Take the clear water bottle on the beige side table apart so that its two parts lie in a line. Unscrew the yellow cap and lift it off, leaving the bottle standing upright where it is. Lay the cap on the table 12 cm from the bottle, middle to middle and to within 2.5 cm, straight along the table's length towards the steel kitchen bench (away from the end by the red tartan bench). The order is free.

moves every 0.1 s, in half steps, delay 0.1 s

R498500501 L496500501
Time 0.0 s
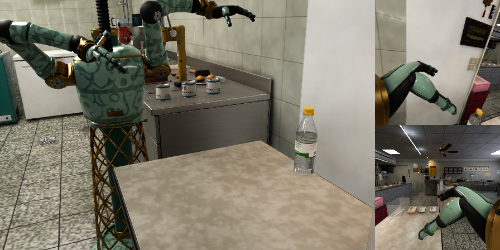C519 R451531468579556474496463407080t513490603i518589604m503590605e363506499 L547506547546552428412520458081t513510603i518411604m503411605e468496532

R496500501503502497500 L498502501
R495502498511506494500 L501508497
R492504495517510489500 L505518492
R491504493524512485500 L510530486499502503500
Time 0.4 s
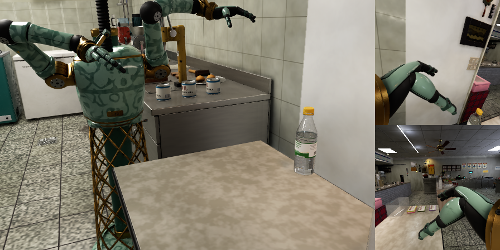C519 R450532468580555475492468405080t513490603i518589604m503590605e363506499 L547508546546552428412520458081t513510603i518411604m503411605e468496532

R490504491527514482500 L515540477
R490504491529516481500 L519550472499502503500
R488506491529518481500 L522558467498502505500
R488506491527518482500 L522562467498504505500
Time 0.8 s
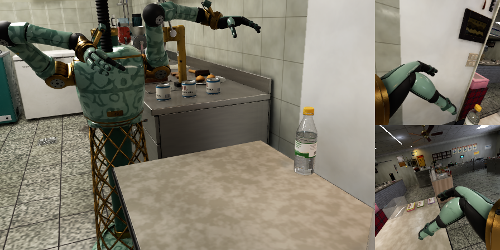C519 R449533465584549476478491403080t513490603i518589604m503590605e363507498 L551517540544552427411518459081t513510603i518411604m503411605e471498529

R488506491527518482500 L522564467499504504500
R489506493528518483500 L524564466499502504500e530530470
R487506494528518483500 L523564464498502505500e531534469
R487508494527518482500 L523564464498504505500e530534472
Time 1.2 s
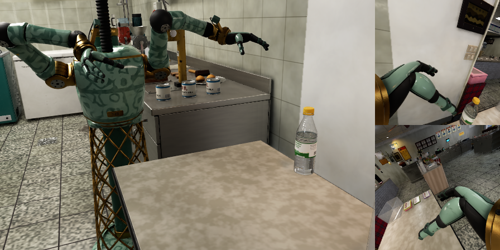C519 R447534463587543474465516408080t513490603i518589604m503590605e363508497 L557532532540553425409514461081t513510603i518411604m503411605e477503524

R487508494525520482500 L523562464499504504500e529534475
R487508494525520482500 L522562467499502504500e527536475
R488508496527520482500 L522562467499502504500e528538477
R486508497525520482500 L523562464499504503500e527540480
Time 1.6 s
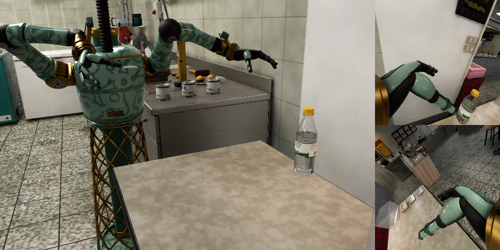C519 R445535462588537470457537418080t513490603i518589604m503590605e362509496 L562545525537554424408511463081t513510603i518411604m503411605e484510518

R487508498526522484500 L523564464497504503500e525544480
R487510498526522484500 L521562465498502505500e524546483
R487510498526522484500 L524562466499502504500e522544484
R487510498525522482500 L523562464499504504500e523546487
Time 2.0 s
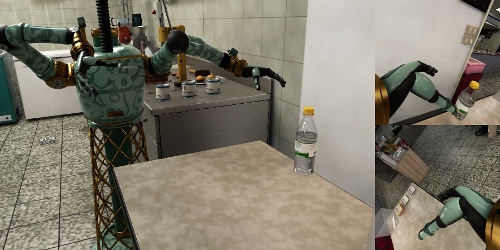C519 R442537460587532463451558435080t513490603i518589604m503590605e362510495 L568559516533554423407507465081t513510603i518411604m503411605e490520514

R487510500524522483500 L521562465499502504500
R488510502524522485500 L522562467499502504500
R486512503526524484500 L521558469497502503500
R486512503526524484500 L519552472497502503500
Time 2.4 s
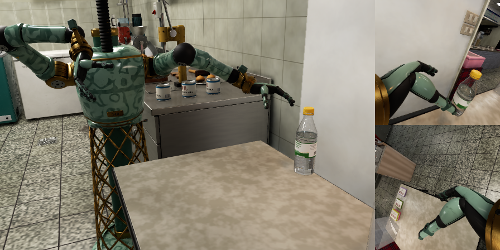C519 R440539460584529454450575457080t513490603i518589604m503590605e362510495 L573573508530555422406504467081t513510603i518411604m503411605e495529512

R486512503525524487500 L516544475499502504500
R487512505525524487500 L511538479e510536498
R489512506525524487500 L509530484501502502500e508532499
R489512506523524487500 L508524487
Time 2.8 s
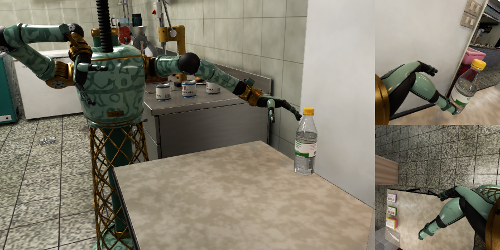C519 R437542460576531443454588485080t513490603i518589604m503590605e362511494 L578585501527554421405501468081t513510603i518411604m503411605e499537513

R489510506519520489500 L505518490
R491508505514514491500 L502510495498500501500
R492504503507508495500 L499504498
hold
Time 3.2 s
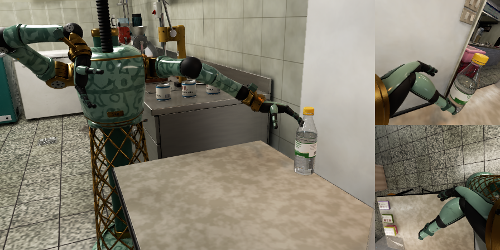C519 R435544460571533438460592503080t513490603i518589604m503590605e362512494 L579588499526554420405500469081t513510603i518411604m503411605e500540513

hold
R499500503500500500500
hold
hold
L494496502
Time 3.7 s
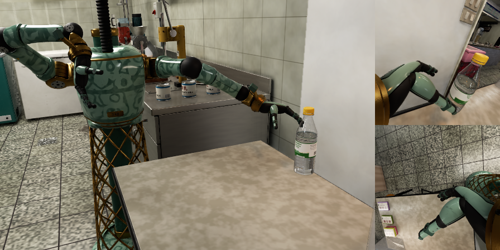C519 R435544460570533437460592504080t513490603i518589604m503590605e362512494 L579588499526554420405500469081t513510603i518411604m503411605e500541513

hold
hold
hold
L501502496t500499500i500501500m500501500
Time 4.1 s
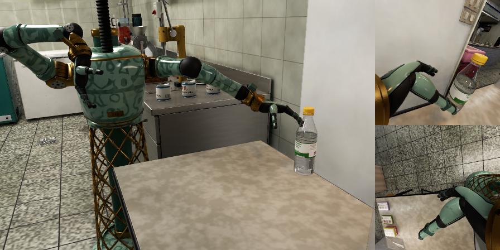C519 R435544460570533437460592504080t513490603i518589604m503590605e362512494 L579588499526554420405500469081t513510603i518411604m503411605e500540513

L505506483
L510510464
L515514452
L516518445
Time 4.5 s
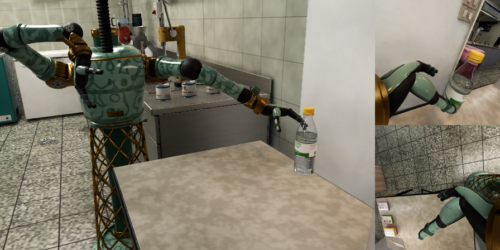C519 R435544460570533437460592504080t513490603i518589604m503590605e362512494 L581590494526554420405500469081t513509603i518412604m503411605e500542513

L517516447e510530505
L512512457e511530507
L509510465
L504506477
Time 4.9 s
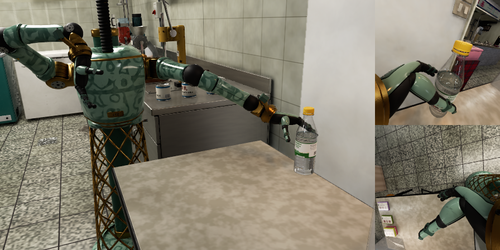C519 R436544460570533437460592504080t513490603i518589604m503590605e362512494 L585594482526554420405500469081t513509603i518412604m503411605e502547514

L502502489
L499500496
hold
hold
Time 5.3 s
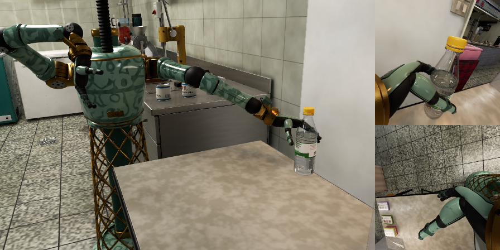C519 R435544460570533437460592504080t513490603i518589604m503590605e362512494 L586595479526554420405500469081t513509603i518412604m503411605e504549515

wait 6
Lt500491501i500508501m500505500
hold
Lt500492501i500507501m500505500
Lt500494500i500505500m500505500
Lt500495500i500505500m500505500
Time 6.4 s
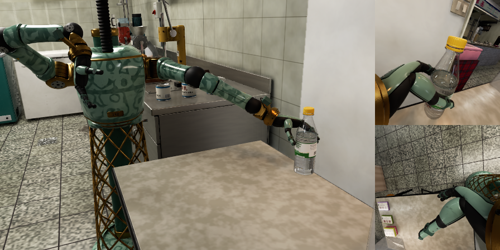C519 R435544460570533437460592504080t513490603i518589604m503590605e362512494 L586595479526554420405500469071t513502604i518419605m503416605e504549515

Lt500495500i500504500m500505500
Lt500494500i500499500m500505500
Lt500495500i500499500m500505500
L494498502t499500500m500505500
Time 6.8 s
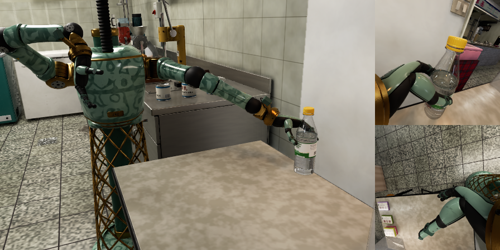C519 R436544460570533437460592504080t513490603i518589604m503590605e362512494 L586595479526554420405500469060t513495604i518423605m504422605e504549515

Lt500499500m500501500
Lt500491500i500506501m500503500
Lt501480498i500513500m500506499
Lt502474496i499517499m500509499
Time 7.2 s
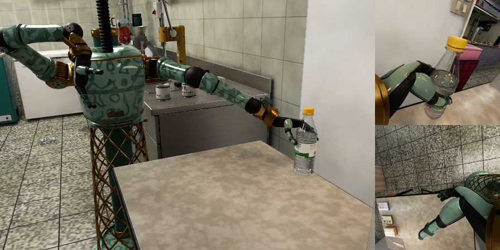C519 R435544460570533437460592504080t513490603i518589604m503590605e362512494 L586595479526554420405500469057t513494605i518424606m504424605e503549515

hold
L497494503t502474495i499517499m500510499
L497486503
L497472503i500516499
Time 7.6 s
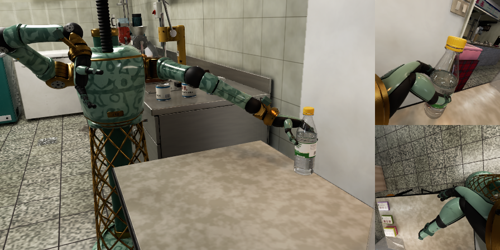C519 R435544460570533437460592504080t513490603i518589604m503590605e362512494 L586595479526554420405500469053t513492605i517426606m503426605e503548515

L494454502
L492446503
L493454505
L495470504
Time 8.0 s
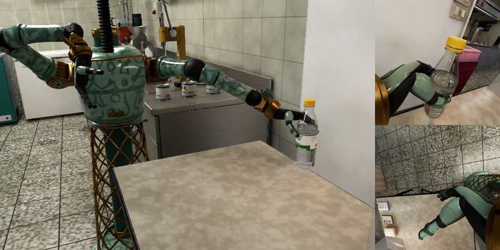C519 R436544460570533437460592504080t513490603i518589604m503590605e362512494 L586587479526554420405500469053t512491604i517426606m503426605e503541515

hold
hold
hold
hold
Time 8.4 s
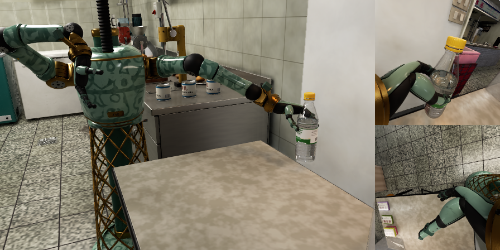C519 R436544460570533437460592504080t513490603i518589604m503590605e362512494 L586584479526554420405500469053t512491604i517426606m503426605e503538515

R492500503506504498500t500507501i500493501m500492500 L486496503500504500500
R491502503511510494500t500512501i500488501m500488500 L475496503500506500500e490506491
R487504505516518492500t500512501i500487501m500488500 L460498502499510498500
R484506504522524490500t500505501i500498500m500499500 L445498501499516498500
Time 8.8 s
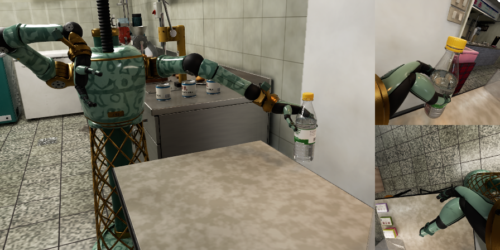C519 R435545460569535436462592509073t513496605i518581606m503583605e362512494 L584584479524554420404499471053t512491604i517426606m503426605e501538514

R485506505523526487500t501518500i500490500m500495500 L430498502502522499500
R486506507524526489500t500502500i500499500m500499500 L417500500502528499500
R486506507524526489500t501516499i500490500m500493500 L406502500500530500500e462496482
R486506507522526490500t499495499i500502499m500497500 L402502499500532500500e458494483
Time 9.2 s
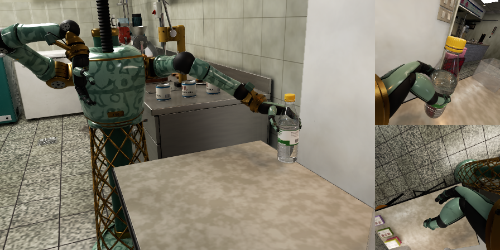C519 R432546461559541431473591531051t513510605i518572606m503576605e361512494 L569584479511555417401501487053t512491604i517426606m503426605e493535510

R486506509522526490500t500507499i500494500m500496500 L402502499500532500500t504475496e464494488
R486506509524526491500t499492500i500504500m500501500 L402502499501532502500e464496490
R487506511524526491500t500494500m500501500 L402502499501532502500e462498490
R489504510523528492500 L402500499500532500500
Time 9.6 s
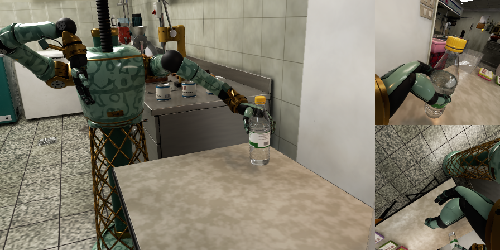C519 R429548462548550428488585551046t513512605i518569606m504573605e361512494 L548585478492555417400501510053t512491605i517426606m503426605e484534507

R489504510523528492500 L402500499500534500500
R490506512523526492500 L403502501500534500500
R490506512523526494500 L403502501502532499500e481476505
R490506512523528494500 L403502501502532499500e491458512
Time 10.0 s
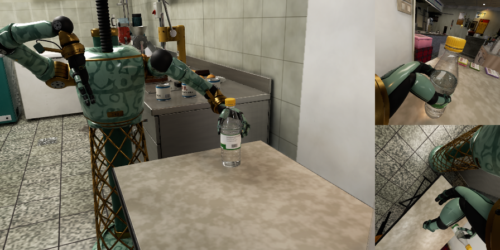C519 R427549464537559428504576565055t513506605i518573606m503574605e361513494 L529585478475555420405501531053t512492605i517426606m503426605e476532506

R490506514523528494500 L401502502501532502500e497458514
R493506515523526494500 L401502502501532502500e497460516
R493504515523526494500 L403502501500534500500e502462516
R492504513523528494500 L403500501500534500500e504466518
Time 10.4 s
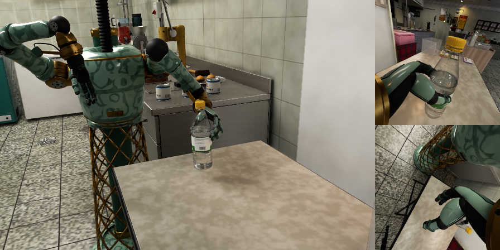C519 R425551466526570433522563575055t513506605i518573606m503574605e360513493 L507586478458556429414501551053t512492605i517426606m503426605e474523508

R494506513523528494500 L401500502500534500500e507468519
R495506515524526496500 L401502502501532502500e509470518
R495504517524526496500 L401502502501532502500e500478513
R495504517524526496500 L401500502500532500500e495484510
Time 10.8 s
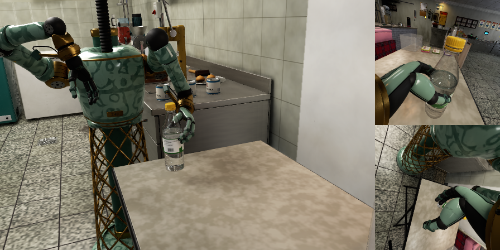C519 R423552470515582444542546578055t513506605i518573606m503574605e360514493 L483587478441557443431501572053t512492605i517426605m503426605e474516512

R497504516522526496500 L401500504500532500500e497488510
R497504516523528498500 L401500504500534500500e494490506
R499502515525526497500 L401500504501534502500e496494506
R499502515526526497500 L401500504501532502500e497496503
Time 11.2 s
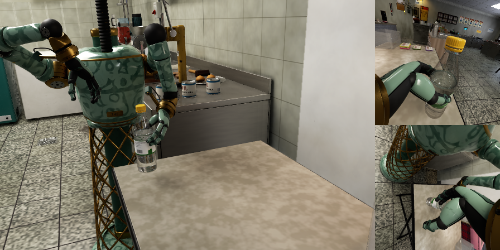C519 R422553473507590458560530574055t513506605i518573606m503574605e359514493 L461588479429557458450501586053t512492605i517426605m503426605e472513514

R501502515525526497500 L403500503500530500500e494500502
R501502515525526497500 L406500504500530500500e499504498
R502502516525526497500 L417500505501528502500e503506497
R504500516525526499500 L429498504499524503500e504510494
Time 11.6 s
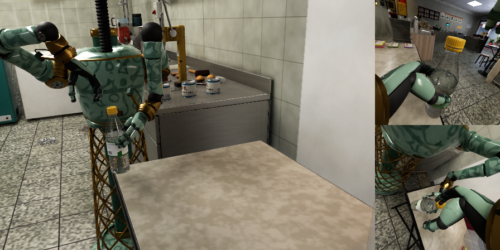C519 R422554476502596473572517567055t513506605i518573606m503574605e358516493 L442588480423558474468500595053t512492605i517426605m503426605e470512514

R503500514525524499500 L444498503498518501500e501506496
R505500513523522498500 L456496501500514500500
R504498511519518499500 L469498503501510502500
R503498509513512500500 L482498502499506503500e507508495
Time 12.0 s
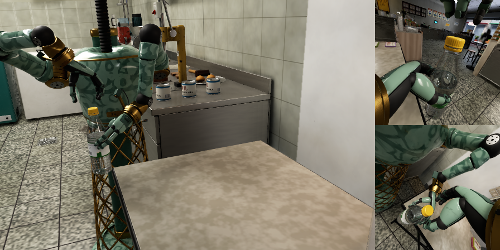C519 R423554479500600494585503552055t513506605i518573606m503574605e357517493 L426589480419558487484500599053t513492605i517426605m503426605e469513514

L491496503498504501500
R501500504
L501498504
R501500504500500500500
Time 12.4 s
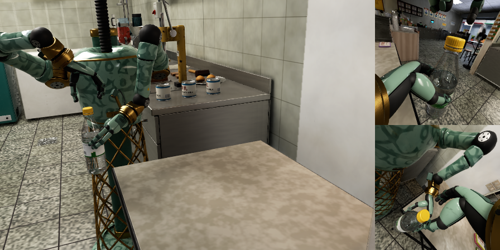C519 R423554480500600500588500547055t513506605i518573606m503574605e357517493 L423589480419558490488500599053t513492605i517426605m503426605e469514513

hold
hold
L503498503
R502500506 L506500504
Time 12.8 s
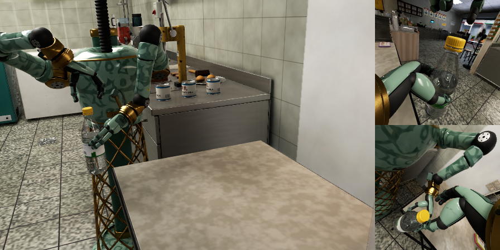C519 R423554480500600500588500547055t513506605i518573606m503574605e357517492 L423589480419558490488500599053t513492605i517426605m503426605e469514513

hold
R502500506 L503498503
hold
hold
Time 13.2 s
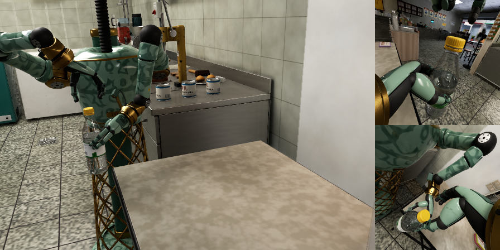C519 R423554481500600500588500547055t513506605i518573606m503574605e357517493 L424589481419557490488500599053t513492605i517426605m503426605e470514513

R499508503t500504500i500497500m500495500
R499520503
R498530501i500497500
R496536501t500504500
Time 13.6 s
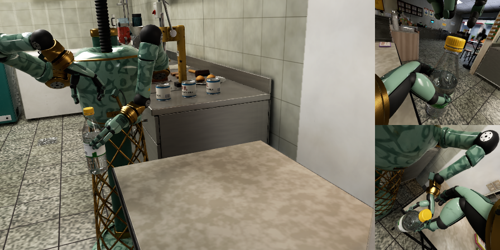C519 R423556481500600500588500547052t513507605i518572606m504571605e356518492 L424589480419558490488500599053t513492605i517426605m503426605e470514513

R498528501t501514498i500492499m500495499
R499516503t500502500i500498500m500499500
R501508504t500496500i500501500m500501500
R501502504
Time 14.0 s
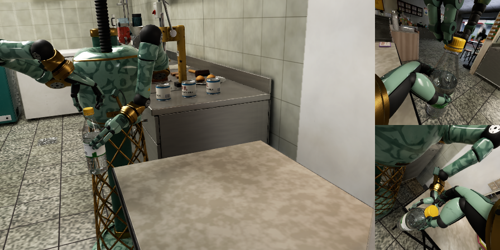C519 R422562480500600500588500547037t513517604i518566605m504566605e355520492 L424589480419558490488500599053t513492605i517426605m503426605e470514513

hold
Rm500501500
Rt500505500i500496500m500496500
Ri500495500m500495500
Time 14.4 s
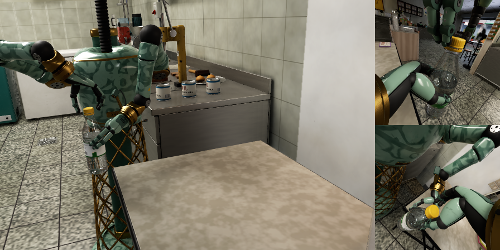C519 R422563480500600500588500547046t513510605i518569606m504569605e355520492 L424589480419558490488500599053t513492605i517426605m503426605e470514513

Ri500495500m500495500
Rt500504500i500494500m500495500
Rt500504500i500494500m500495500
Rt500504500i500494500m500495500
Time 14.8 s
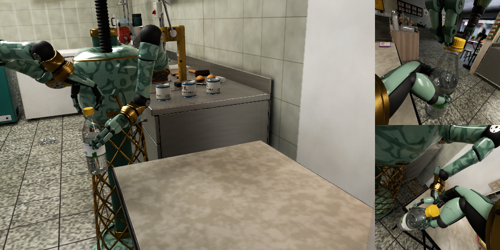C519 R422563480500600500588500547035t513515605i518563606m504563605e355520492 L424589480419558490488500599053t513492605i517426605m503426605e470514513

Rt500504500i500494500m500495500
Rt499504500i500494500m500495500
Rt499500500i500499500m500495500
Rt500508498i500494498m500498499
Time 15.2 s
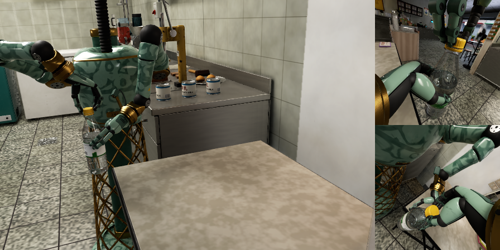C519 R422563480500600500588500547027t513518605i518557606m504558605e355520492 L424589480419558490488500599053t513492605i517426605m503426605e470514513

Rt502524492i499484494m500494497
Rt504537484i499476490m500490495
R501500504500498500500m500489495
R501500504500482500500t504535484i500475489m501488495
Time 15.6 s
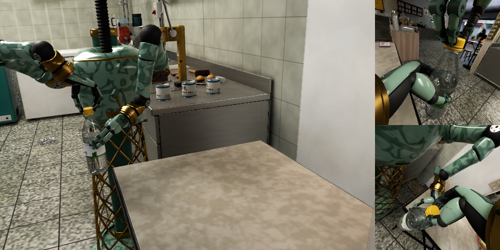C519 R422563480500600500588500547022t513520604i517555605m503556605e355520492 L424589480419558490488500599053t513492605i517426605m503426605e470514513

R501498502500464500500t505538481i501473487m501487494
R501498502500448500500t504539480i501472487
R501500502498434501500m501487495 Lt501474495i499516499m501509499
R501500504498418501500m502489496
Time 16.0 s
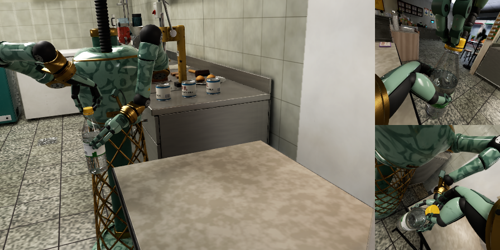C519 R422563480500600501574499567021t517521604i518555605m502554604e360522488 L424589480419558490487500599053t514492605i517426605m503426605e470514513

R499498504498406501500
R499498503498398501500t495538481
R501498502498396501500
R501498504499398503500e586488509 Lt499475495
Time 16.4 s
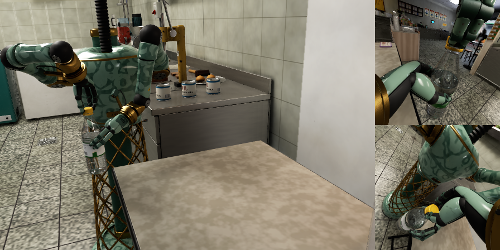C519 R422563480501600500524500597020t519521604i518555605m503554604e376524484 L424589480419558489487500599052t514491605i517426605m503427605e470514513

R499500504499400503500m501486494e584452533
R499498504500400500500e578438550
R501496504499398498500e562454548
R501498502499394498500t507537482i498474488m500483493
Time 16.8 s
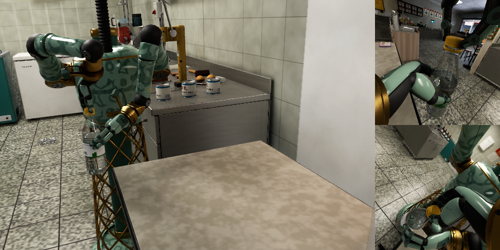C519 R422563480499600501441499581021t509522604i519554605m504557605e393515490 L424589480419557490487500599052t512491605i517426605m503426605e470514513

R501498502499392498500e515480524
R501498502499394498500t509537482e505466532
R499498503500394500500e494460536
R499498503500394500500
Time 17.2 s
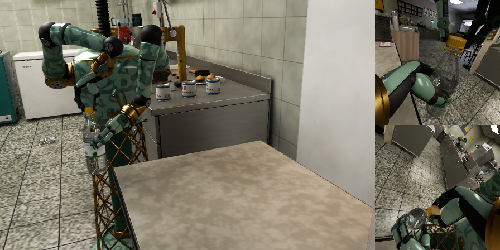C519 R423562480500600500401500513021t509522604i517555605m503557605e397508498 L424589480419557490488500599052t511491605i517426605m503426605e470514513

R499498504502394499500
R499498503502394499500
R501498502500396500500
R501498502500396500500
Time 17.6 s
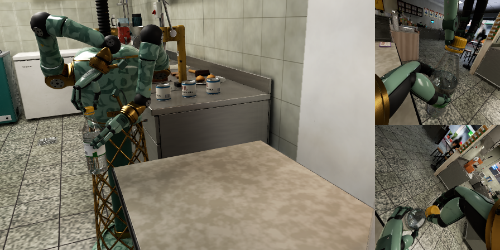C519 R423562480499600500417499445021t512521604i517555605m502556605e389501502 L424589481419557490488500599052t511491605i517426605m503426605e470514513

R499498504502394499500
R499498504502394499500
R499498504500396500500
R499498504500396500500
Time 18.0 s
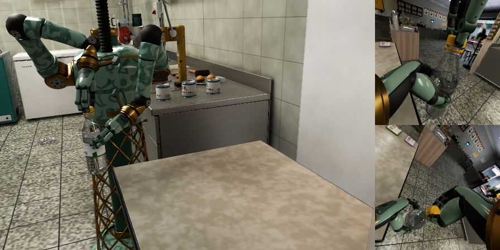C519 R423562480500600500493500400021t513521604i517555605m502556605e370503499 L424589481419557490488500599052t512491605i517426605m503426605e470514513

R499498504500394500500
R499498503500400500500
R499498503501408502500
R501498502498422501500
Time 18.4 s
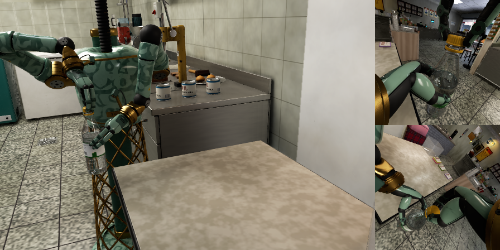C519 R422562480501600500566500425021t513521604i517555605m502555605e351515497 L424589480419558490487500599052t512491605i517426605m503426605e470514513

R503500503498438501500
R501500504498464501500e496526489 Lt503475495i500516499
R501500502498486501500
hold
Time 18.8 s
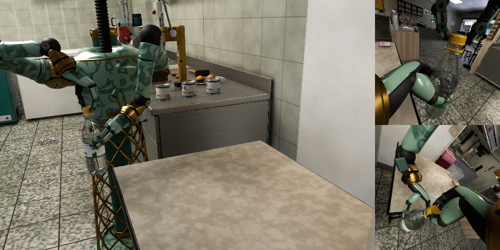C519 R423562480501600500592499462021t513521604i517555605m502555605e346523496 L424589480419558490487500599052t512491605i517426605m503426605e470514513

R501500504
hold
R501502504500498500500
R501502504500494500500
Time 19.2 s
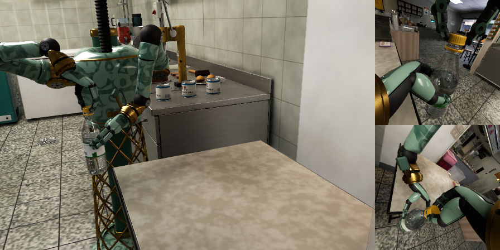C519 R422562480501600500593499463021t513521604i517555605m502555605e346523495 L424589480419558490488500599052t513491605i517426605m503426605e470514513

R501504502501494502500t503539480m502486493
R501504502501494502500
R501502504500496500500
hold
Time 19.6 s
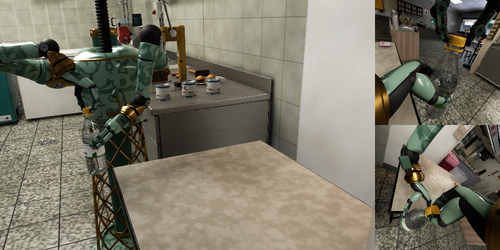C519 R422563480500600500595500467022t512521604i517555605m504556605e346524495 L424589480419558490488500599052t512491605i517426605m503426605e470514513

hold
Rt504534485i500477490m500487494
Rt502515496i500490497m500494498
Rt501500500i501500500m500501500
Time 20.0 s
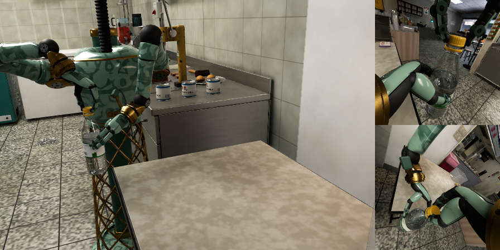C519 R422562480500600500595500468022t511521604i517555605m504556605e346524495 L424589480419558490488500599052t512491605i517426605m503426605e470514513

Rt500499499i503502500m501502500
Rt499498499i501503500m501503500
Rt499498500i500504500m500504500
Rt500491500i500511500m500510500
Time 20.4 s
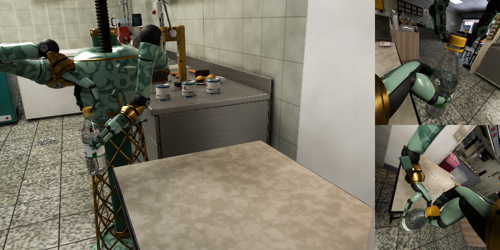C519 R422563480500600500595500468027t512518604i517557605m504558605e346524495 L424589480419558490488500599052t512491604i517426605m503426605e470514513

Rt501490500i500511500m500510500
Rt501493500m500507500
Rt501498500i501503500
hold
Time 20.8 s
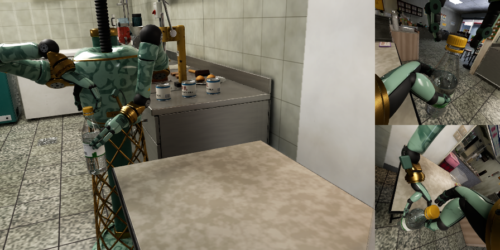C519 R422563480500600500595500468045t512510604i517567605m504568605e346524495 L424589480419558490488500599052t512491604i517426605m503426605e470514513

R501490504
R501478504
R495460504500504500500
R482444504500510500500
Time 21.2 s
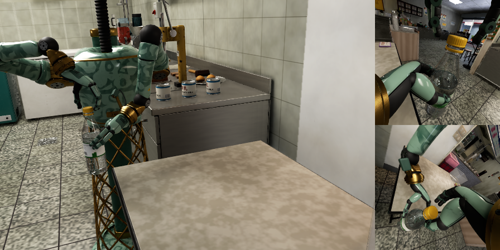C519 R422560480500600500595500468047t513509604i518569605m504569605e346523495 L424589480419558490488500599052t512491604i517426605m503426605e470514513

R466450506500522500500 L510498503500498500500
R451468507500532500500 L520496503500494500500
R447478506498536501500 L539496503500488500500
R446482505498536501500 L558496500500482500500
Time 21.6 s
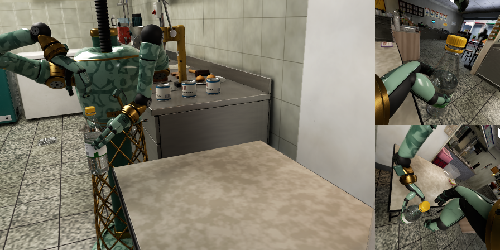C519 R415550481501600500588499453047t513509604i518569605m504569605e342521501 L426589480419558488486500599052t512491604i517426605m503426605e471514513

R451484505501532502500 L581496500500476500500
R458486507501528502500 L596494501498472501500
R466488506501524502500 L604494500498468501500
R474490503500520500500 L607494502500466500500e548494521
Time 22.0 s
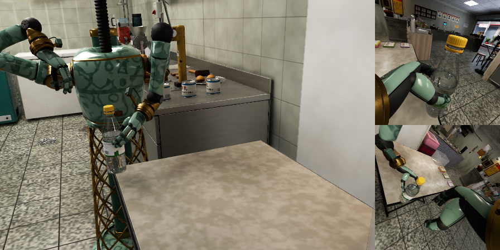C519 R404547481501600500574499433047t513509604i518569605m504569605e336523507 L443588480422557474469500595052t512491604i517426605m503426605e481513515

R480492503500514500500 L607494502500466500500e544492522
R487496505501508502500 L606494500500466500500e544494527
R495498504 L608494499500466500500e543494529
L609492501499466498500e537494531
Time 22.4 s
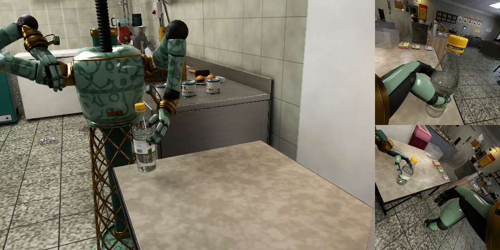C519 R399545482500600500566500425047t513509604i518569605m504569605e334525509 L466587479431557456446499584052t512491604i517426605m503426605e492512521

L607492502499466498500e532496529
L607494502500466500500e529498528
L607492502500466500500e524498525
R499500503 L607492502499466498500e521500522
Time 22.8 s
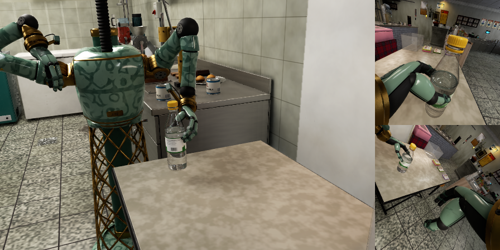C519 R399545482500600500566500425047t513509604i518569605m504569605e334524509 L491586478444557440426499568052t512491604i517426605m503426605e500510528

L607492502499466498500e518502519
L607492502499464498500
L605492502499464498500
L605490502499466498500
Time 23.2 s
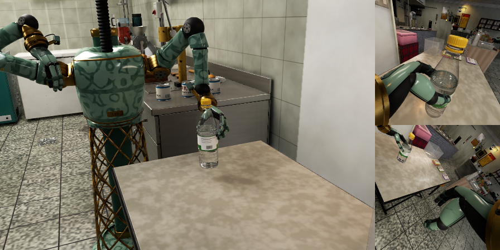C519 R399545482500600500566500425047t513509604i518569605m504569605e334525509 L512585478459557429413499550052t512491604i517426605m503426605e504510533

L605490502499466498500
L605490502499464498500
L603490503500464500500
L603490503500464500500
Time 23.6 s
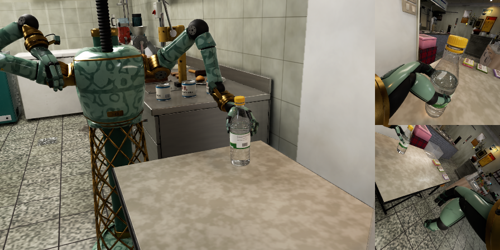C519 R399545482500600500566500425047t513509604i518569605m504569605e334525509 L539584478481557420403500523052t512491604i517426605m503426605e508512535

L601490504499464498500
L599488502499466496500
L591492503499468498500
L582498502497472499500t504475496
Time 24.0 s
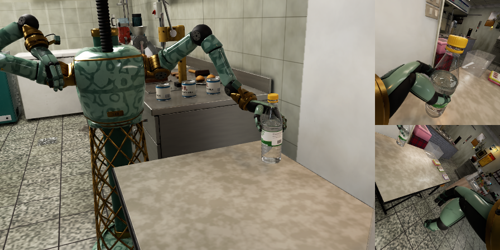C519 R399545482500600500566500425047t513509604i518569605m504569605e334525509 L562583479502558418400499497052t511491604i517426605m503426605e510517534

L571506502497474499500
L560516502499478498500
L545524501499482498500
L530528502499486498500
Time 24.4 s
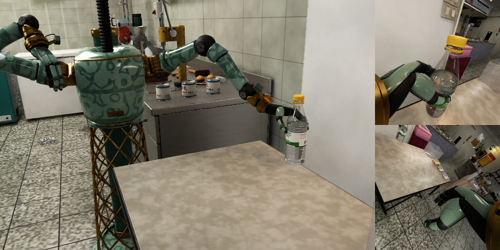C519 R399545482500600500566500425047t513509604i518569605m504569605e333525509 L580586479518558420402499478052t512491605i517426605m503426605e513526530

L519526500499490498500
L511522500500494500500
L505516502500496500500
L501510504
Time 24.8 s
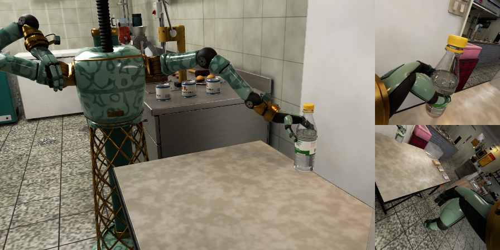C519 R399545482500600500566500425047t513509604i518569605m504569605e333525509 L586593479524558422405500470052t512491605i517426605m503426605e514535527

hold
hold
hold
hold
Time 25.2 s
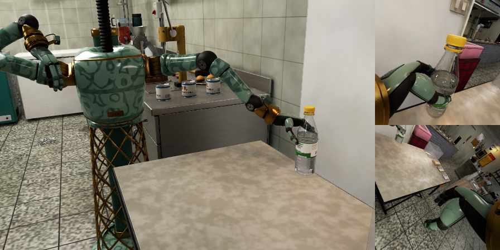C519 R399545482500600500566500425047t513509604i518569605m504569605e333525509 L586595479525558422405500469052t513491605i517426605m503426605e514537526

hold
R494500500
hold
hold
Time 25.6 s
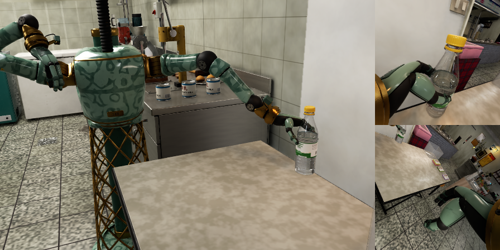C519 R399545482500600500566500425047t513509604i518569605m504569605e333525509 L586595479525558422405500469052t513491605i517426605m503426605e514538526

hold
L497498503t501483498i500511500m500506500
Lt500496500i500502500m500501500
Lt500501500i500499500m500499500
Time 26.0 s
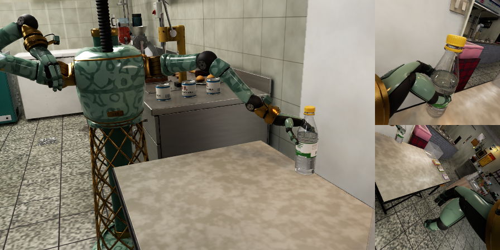C519 R399545482500600500566500425047t513509604i518569605m504569605e333525509 L586595479525558422405500469053t513491605i517426605m503426605e514538526

Lt500502500i500498500m500498500
Lt500503500i500497500m500497500
Lt500506500i500495500m500495500
Lt500515499i500490499m500487500
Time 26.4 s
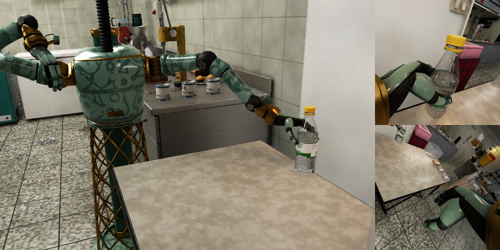C519 R399545482500600500566500425047t513509604i518569605m504569605e333525509 L586595479525558422405500469059t513494605i517422605m503423605e514538526

Lt500512499m500491500
Lt500507499i500496500m500497500
L498500501t500501500i500501501
L497498503
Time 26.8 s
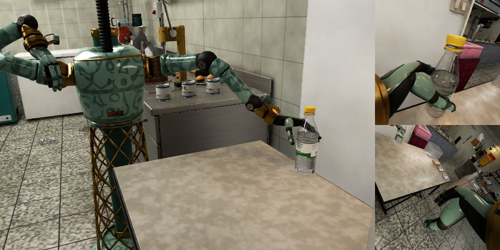C519 R399545482500600500566500425047t513509604i518569605m504569605e333525509 L586595479525558422405500469081t513507604i517413605m503413605e514538526

L493490511
L491478522e494474500
L488460532500498500500e491454505
L483440536500496500500
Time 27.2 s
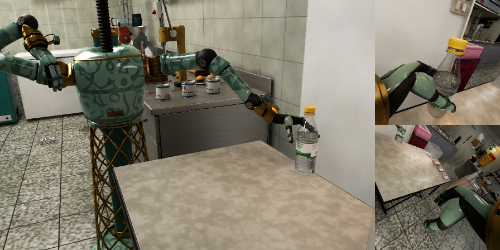C519 R399545481500600500566500425047t513509604i518569605m504569605e333525509 L586593482525558422405500469080t513507604i517415606m503415605e514535527

L484422533499496498500
L487414524499494498500
L491416512500494500500
L494428502500494500500
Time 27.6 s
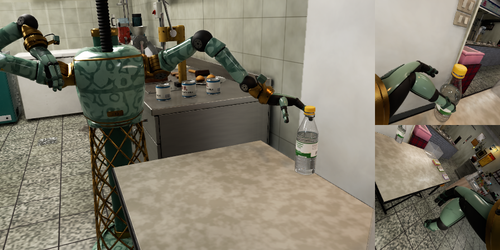C519 R399545482500600500566500425047t513509604i518569605m504569605e333525509 L583577488528557423406500466080t513507604i517415606m503415605e510519531

L497442499500494500500
L497456499500496500500
L498470501
L498482501499498498500
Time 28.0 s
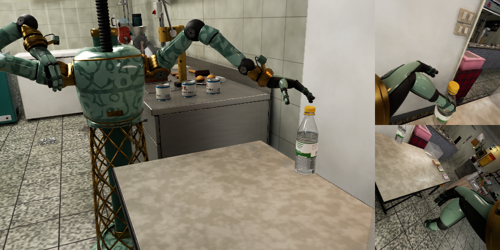C519 R399545481500600500566500425047t513509604i518569605m504569605e333525509 L583564488530558424407500462080t513507604i517415606m503415605e505511532

hold
L497498503500500500500
hold
hold
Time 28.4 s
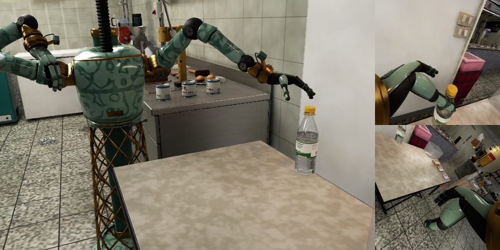C519 R399545482500600500566500425047t513509604i518569605m504569605e333525509 L583562488531557424408500462080t513507604i517415606m503415605e504510532

L498500501
hold
Li500499500m500502500
Lt500501500i499498500m500519497
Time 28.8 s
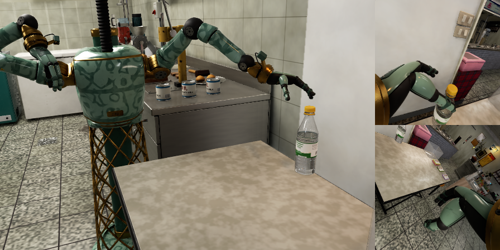C519 R399545482500600500566500425047t513509604i518569605m504569605e333525509 L583562488531557424408500462080t513507604i517415606m503415605e504511532

Lt500502499i497497499m501536484
Lt500503499i496497499m502542466
Lm502528463
Lm501512475
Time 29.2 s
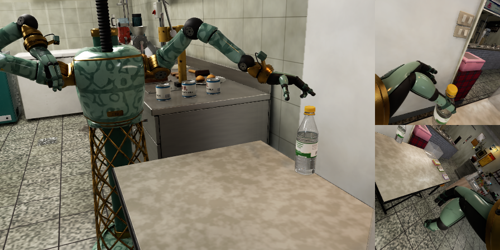C519 R399545482500600500566500425047t513509604i518569605m504569605e333525509 L583562488531557424408500462065t513509604i515412604m504452589e504511532

hold
Lm500501496
hold
hold
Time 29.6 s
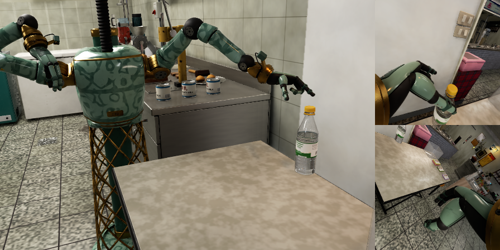C519 R399545482500600500566500425047t513509604i518569605m504569605e333525509 L583562488531557424408500462059t513510603i513413604m505464564e504511532

Lt500498500i499501500
L499502498t500487501i499509501
L502504493t500484501i500512501
L505510485t500486500i500509499
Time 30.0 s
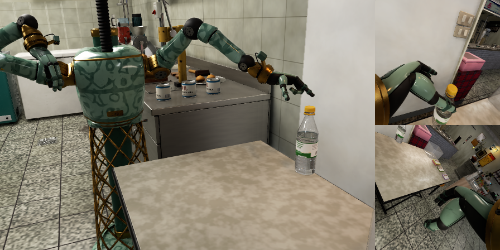C519 R399545482500600500566500425047t513509604i518569605m504569605e333525509 L583562488531557424408500462053t513506604i513417606m505464563e504511532

L507516478t500488500
L508516474t500494500i500507499
L508516476t500495500i500505500
L506514481i500506500
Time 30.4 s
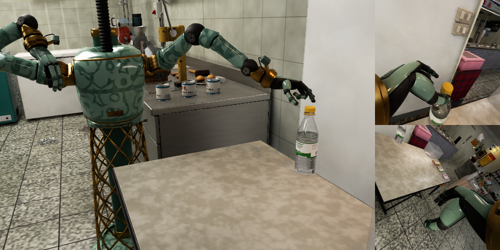C519 R399545481500600500566500425047t513509604i518569605m504569605e333525509 L585565483531557424408500462031t513490604i513428605m505464563e505516528

L503510486t500495500i500505500m500500499
L503506490t500499500i500502500m500499500
L501504496t501492499i501508499m500500499
Lt500501500i500499500m500500501
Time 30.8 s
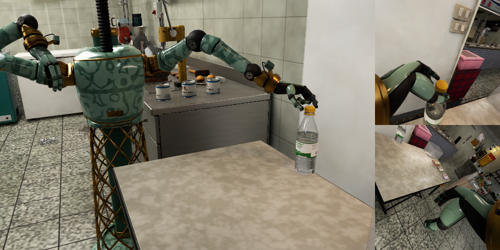C519 R399545482500600500566500425047t513509604i518569605m504569605e333525509 L587568479531557424408500462024t513486604i513435605m505464562e506520526

L498498501
hold
hold
Lm500500499
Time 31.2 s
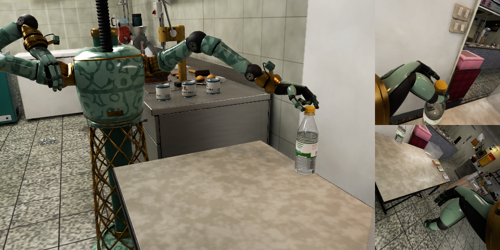C519 R399545482500600500566500425047t513509604i518569605m504569605e333525509 L587568478531557424408500462024t513486604i513435605m505464563e507521525

Lt500501500
L495498504
hold
L494498502
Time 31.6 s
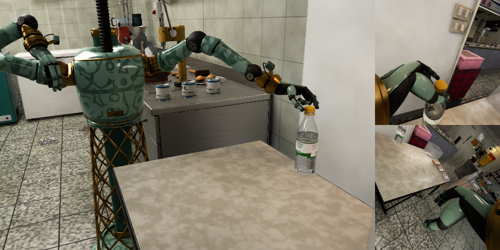C519 R399545482500600500566500425047t513509604i518569605m504569605e333525509 L587568478531557424408500462026t513487604i513434605m505464562e507521525

L496498501
hold
hold
Lt500495500i500505500
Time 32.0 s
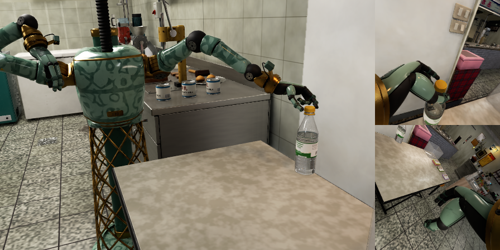C519 R399545482500600500566500425047t513509604i518569605m504569605e333525509 L586568478531557424408500462026t513487604i513434605m505464562e506521525

hold
Lt500495500i500505500
Lt500496500i499500500
Lt500496500i500499500
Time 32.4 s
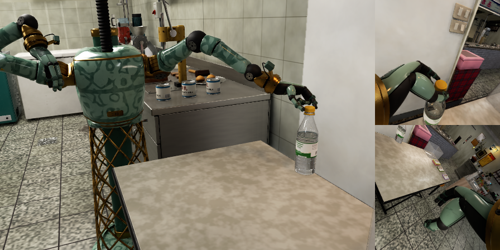C519 R399545482500600500566500425047t513509604i518569605m504569605e333525509 L586568478531557424408500462020t513483604i513438605m505464562e506521525

Lt500496500
Lt500496500
Lt500496500
Lt500496500
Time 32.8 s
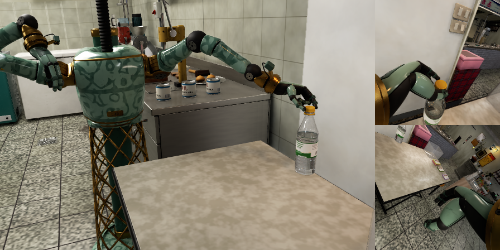C519 R399545482500600500566500425047t513509604i518569605m504569605e333525509 L586568478531557424408500462016t513479604i513437605m505464562e506521525

Lt500499500i500503500
Lt500494498i501509498m500500499
Lt501489496i502514497m500500497
Lt501487496i501513497
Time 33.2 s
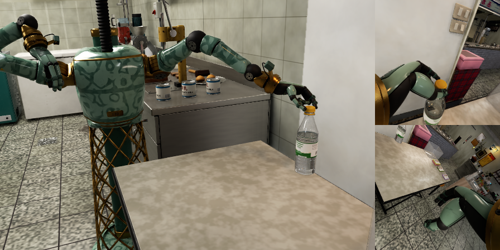C519 R399545482500600500566500425047t513509604i518569605m504569605e333525509 L586568478531557424408500462014t513477605i513438605m505464562e506521525

L497496503m500500497
L497490503m500500497
L496482501
L496476501m500500497
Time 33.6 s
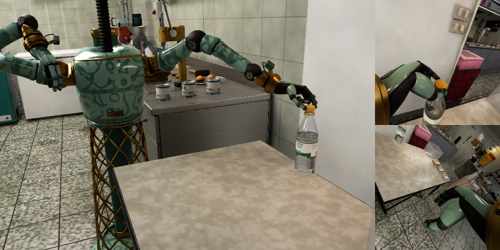C519 R399545481500600500566500425047t513509604i518569605m504569605e333525509 L586568478531557424408500462013t513476604i513439605m505464558e506520525

L497474503
L497480503
Lm500499498
hold
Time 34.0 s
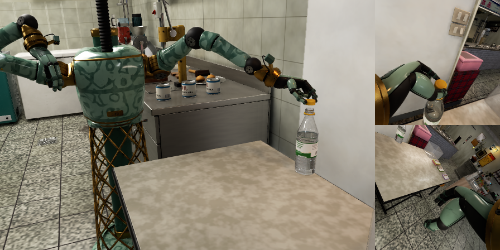C519 R399545482500600500566500425047t513509604i518569605m504569605e333525509 L586563479531557424408500462013t513476604i512439605m505464555e505518526

hold
hold
L493500511500498500500
L488500526
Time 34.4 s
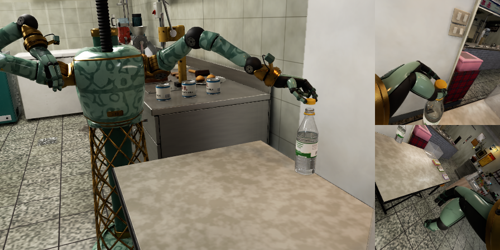C519 R399545481500600500566500425047t513509604i518569605m504569605e333525509 L586563478531557424408500462013t513476604i512439605m505463553e505518526

L482502543500496500500
L475508560500492500500
L467522574500490500500
L465540579500490500500e489486504
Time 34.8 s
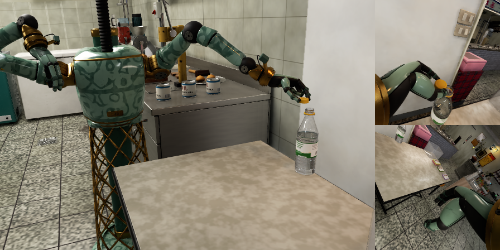C519 R399545482500600500566500425047t513509604i518569605m504569605e333525509 L583564487534557426409500458013t513476604i512439605m505463553e503512529

L469560573500492500500e502508495
L475578560500494500500
L483590542500494500500
L490594525
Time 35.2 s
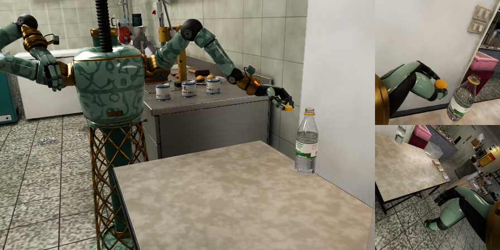C519 R398545482500600500566500425047t513509604i518569605m504569605e334525509 L576576502539557427412500453013t513476604i512439605m505463553e503513529

L494590513501498502500
L496584506501498502500
L495576504
L497568503500498500500e508566482
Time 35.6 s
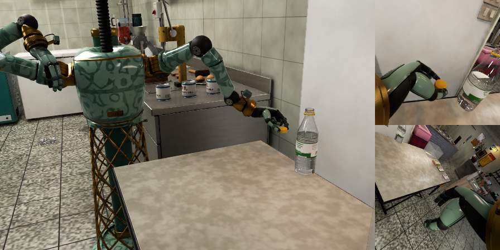C519 R399545481500600500566500425047t513509604i518569605m504569605e334525509 L575596506540557428413500451013t513476604i512439605m505463553e510527525

L497560503
L496552501
L498544501
L498538501
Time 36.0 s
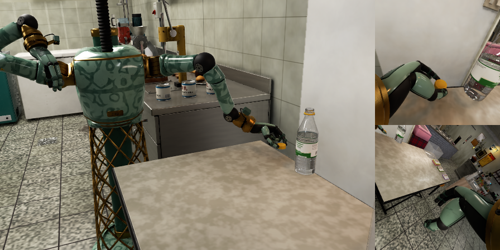C519 R399545482500600500566500425047t513509604i518569605m504569605e333525509 L575610506541557429413500450013t513476604i512439605m505463553e512540523

L497532503
L497524503
L498514501
L498508501
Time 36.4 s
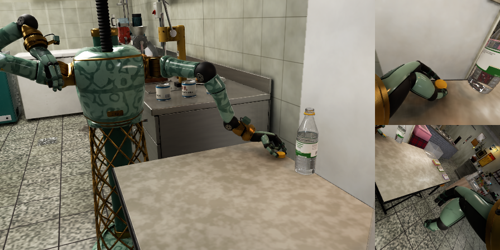C519 R399545482500600500566500425047t513509604i518569605m504569605e333525509 L575617506541557429413500450013t513476604i512439605m505463553e512547523

hold
hold
hold
hold
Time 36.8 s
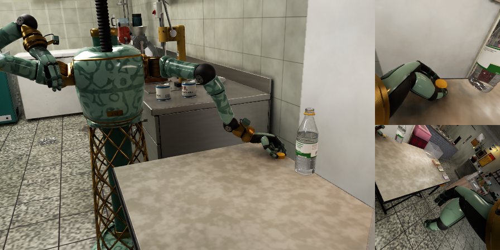C519 R398545482500600500566500425047t513509604i518569605m504569605e333525509 L575618506541557429413500450013t513476604i513439605m505463553e512548523

Lt500494499i501506499
Lt499500500i500500501
Lt500501500i500498500
Lt500503500i500498500
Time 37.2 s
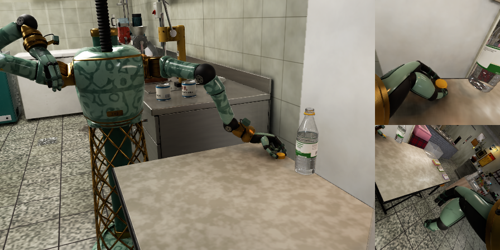C519 R398545482500600500566500425047t513509604i518569605m504569605e334525509 L575619506541557429413500450014t514477604i513439605m505463553e512548523

Lt500504500i500497500
Lt499510500i499493500m500500502
R499500503 Lt499512500i499491500m500500505
Lt498512500i499491500m500500505
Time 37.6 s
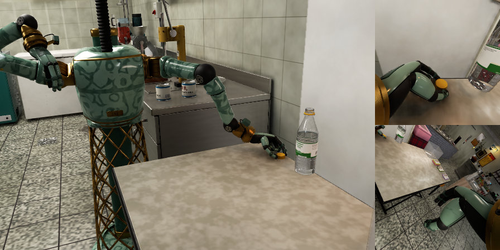C519 R398545481500600500566500425047t513509604i518569605m504569605e334525509 L575619506541557429413500450020t514482604i513436605m505463554e512548523

L501502502t498509500i499493500m500500505
L501502502500498500500i500501500m500501504
L497496503t498502500i500504500m500501504
L495486504t498494500m500500502
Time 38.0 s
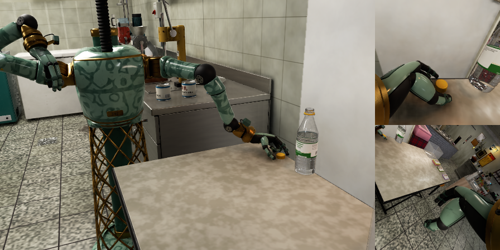C519 R398545482500600500566500425047t513509604i518569605m504569605e333525509 L575619506541557429414500450034t514492604i513427605m505463560e512548523

L491470512t500487499i501508500m500500499
L487454524t501483498i501512499m500500497
L480442539t500502500i500499500m500500501
L470440553m500500502e497442510
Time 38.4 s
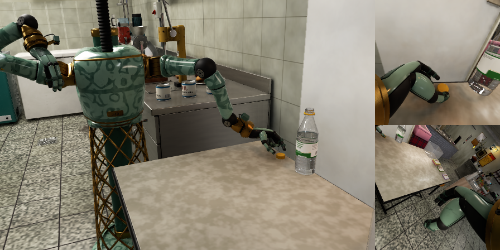C519 R399545481500600500566500425047t513509604i518569605m504569605e333525509 L574613509541557429414500449019t513482604i513437605m505463561e513541524

L468448558
L471456555i500498500
L477464547t500502500
L481472537
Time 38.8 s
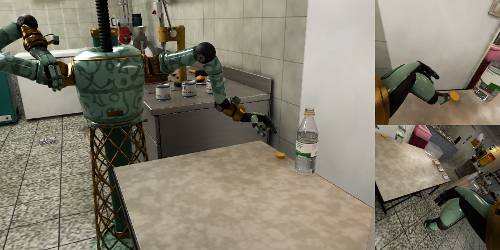C519 R398545482500600500566500425047t513509604i518569605m504569605e333525509 L567601520541557429414500449028t513488604i513432605m505464563e513529527

L485480529
L490488519
L493492511
hold
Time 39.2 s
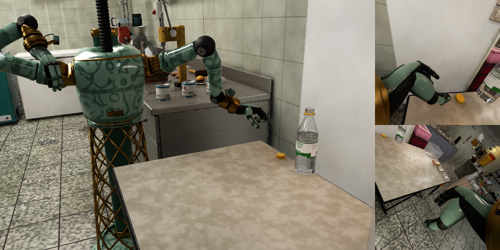C519 R399545482500600500566500425047t513509604i518569605m504569605e333525509 L564597527541557429414500449029t513489604i513432605m505464563e513525530

hold
hold
hold
hold
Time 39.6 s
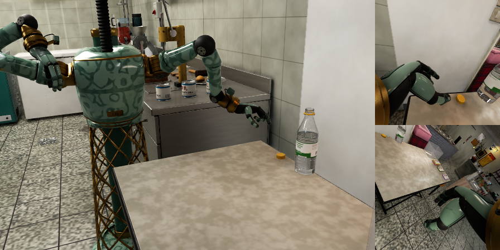C519 R399545482500600500566500425047t513509604i518569605m504569605e333525509 L564596527541557429414500449029t513489604i513432605m505464563e513525530

L500500500
hold
hold
hold
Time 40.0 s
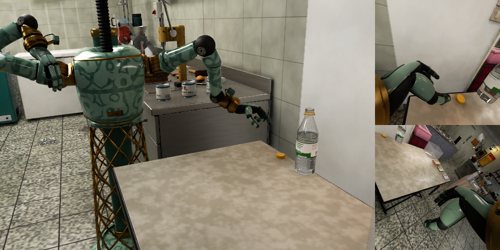C519 R399545482500600500566500425047t513509604i518569605m504569605e333525509 L564597527541557429414500449029t513489604i513432605m505464563e513525530

hold
hold
hold
hold
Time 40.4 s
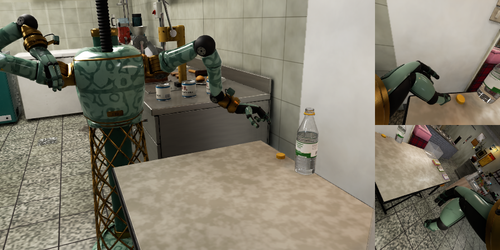C519 R399545482500600500566500425047t513509604i518569605m504569605e333525509 L564597527541557429414500449029t513489604i513432605m505464563e513525530

hold
hold
hold
hold
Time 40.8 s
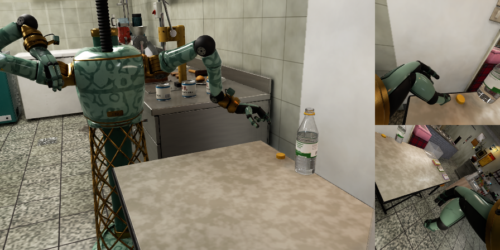C519 R399545482500600500566500425047t513509604i518569605m504569605e333525509 L564597527541557429414500449029t513489604i513432605m505464563e513525530

hold
hold
hold
hold
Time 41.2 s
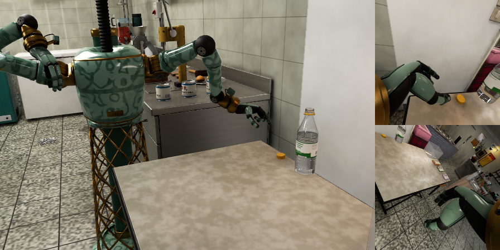C519 R399545482500600500566500425047t513509604i518569605m504569605e333525509 L564597527541557429414500449029t513489604i513432605m505464563e513525530

done
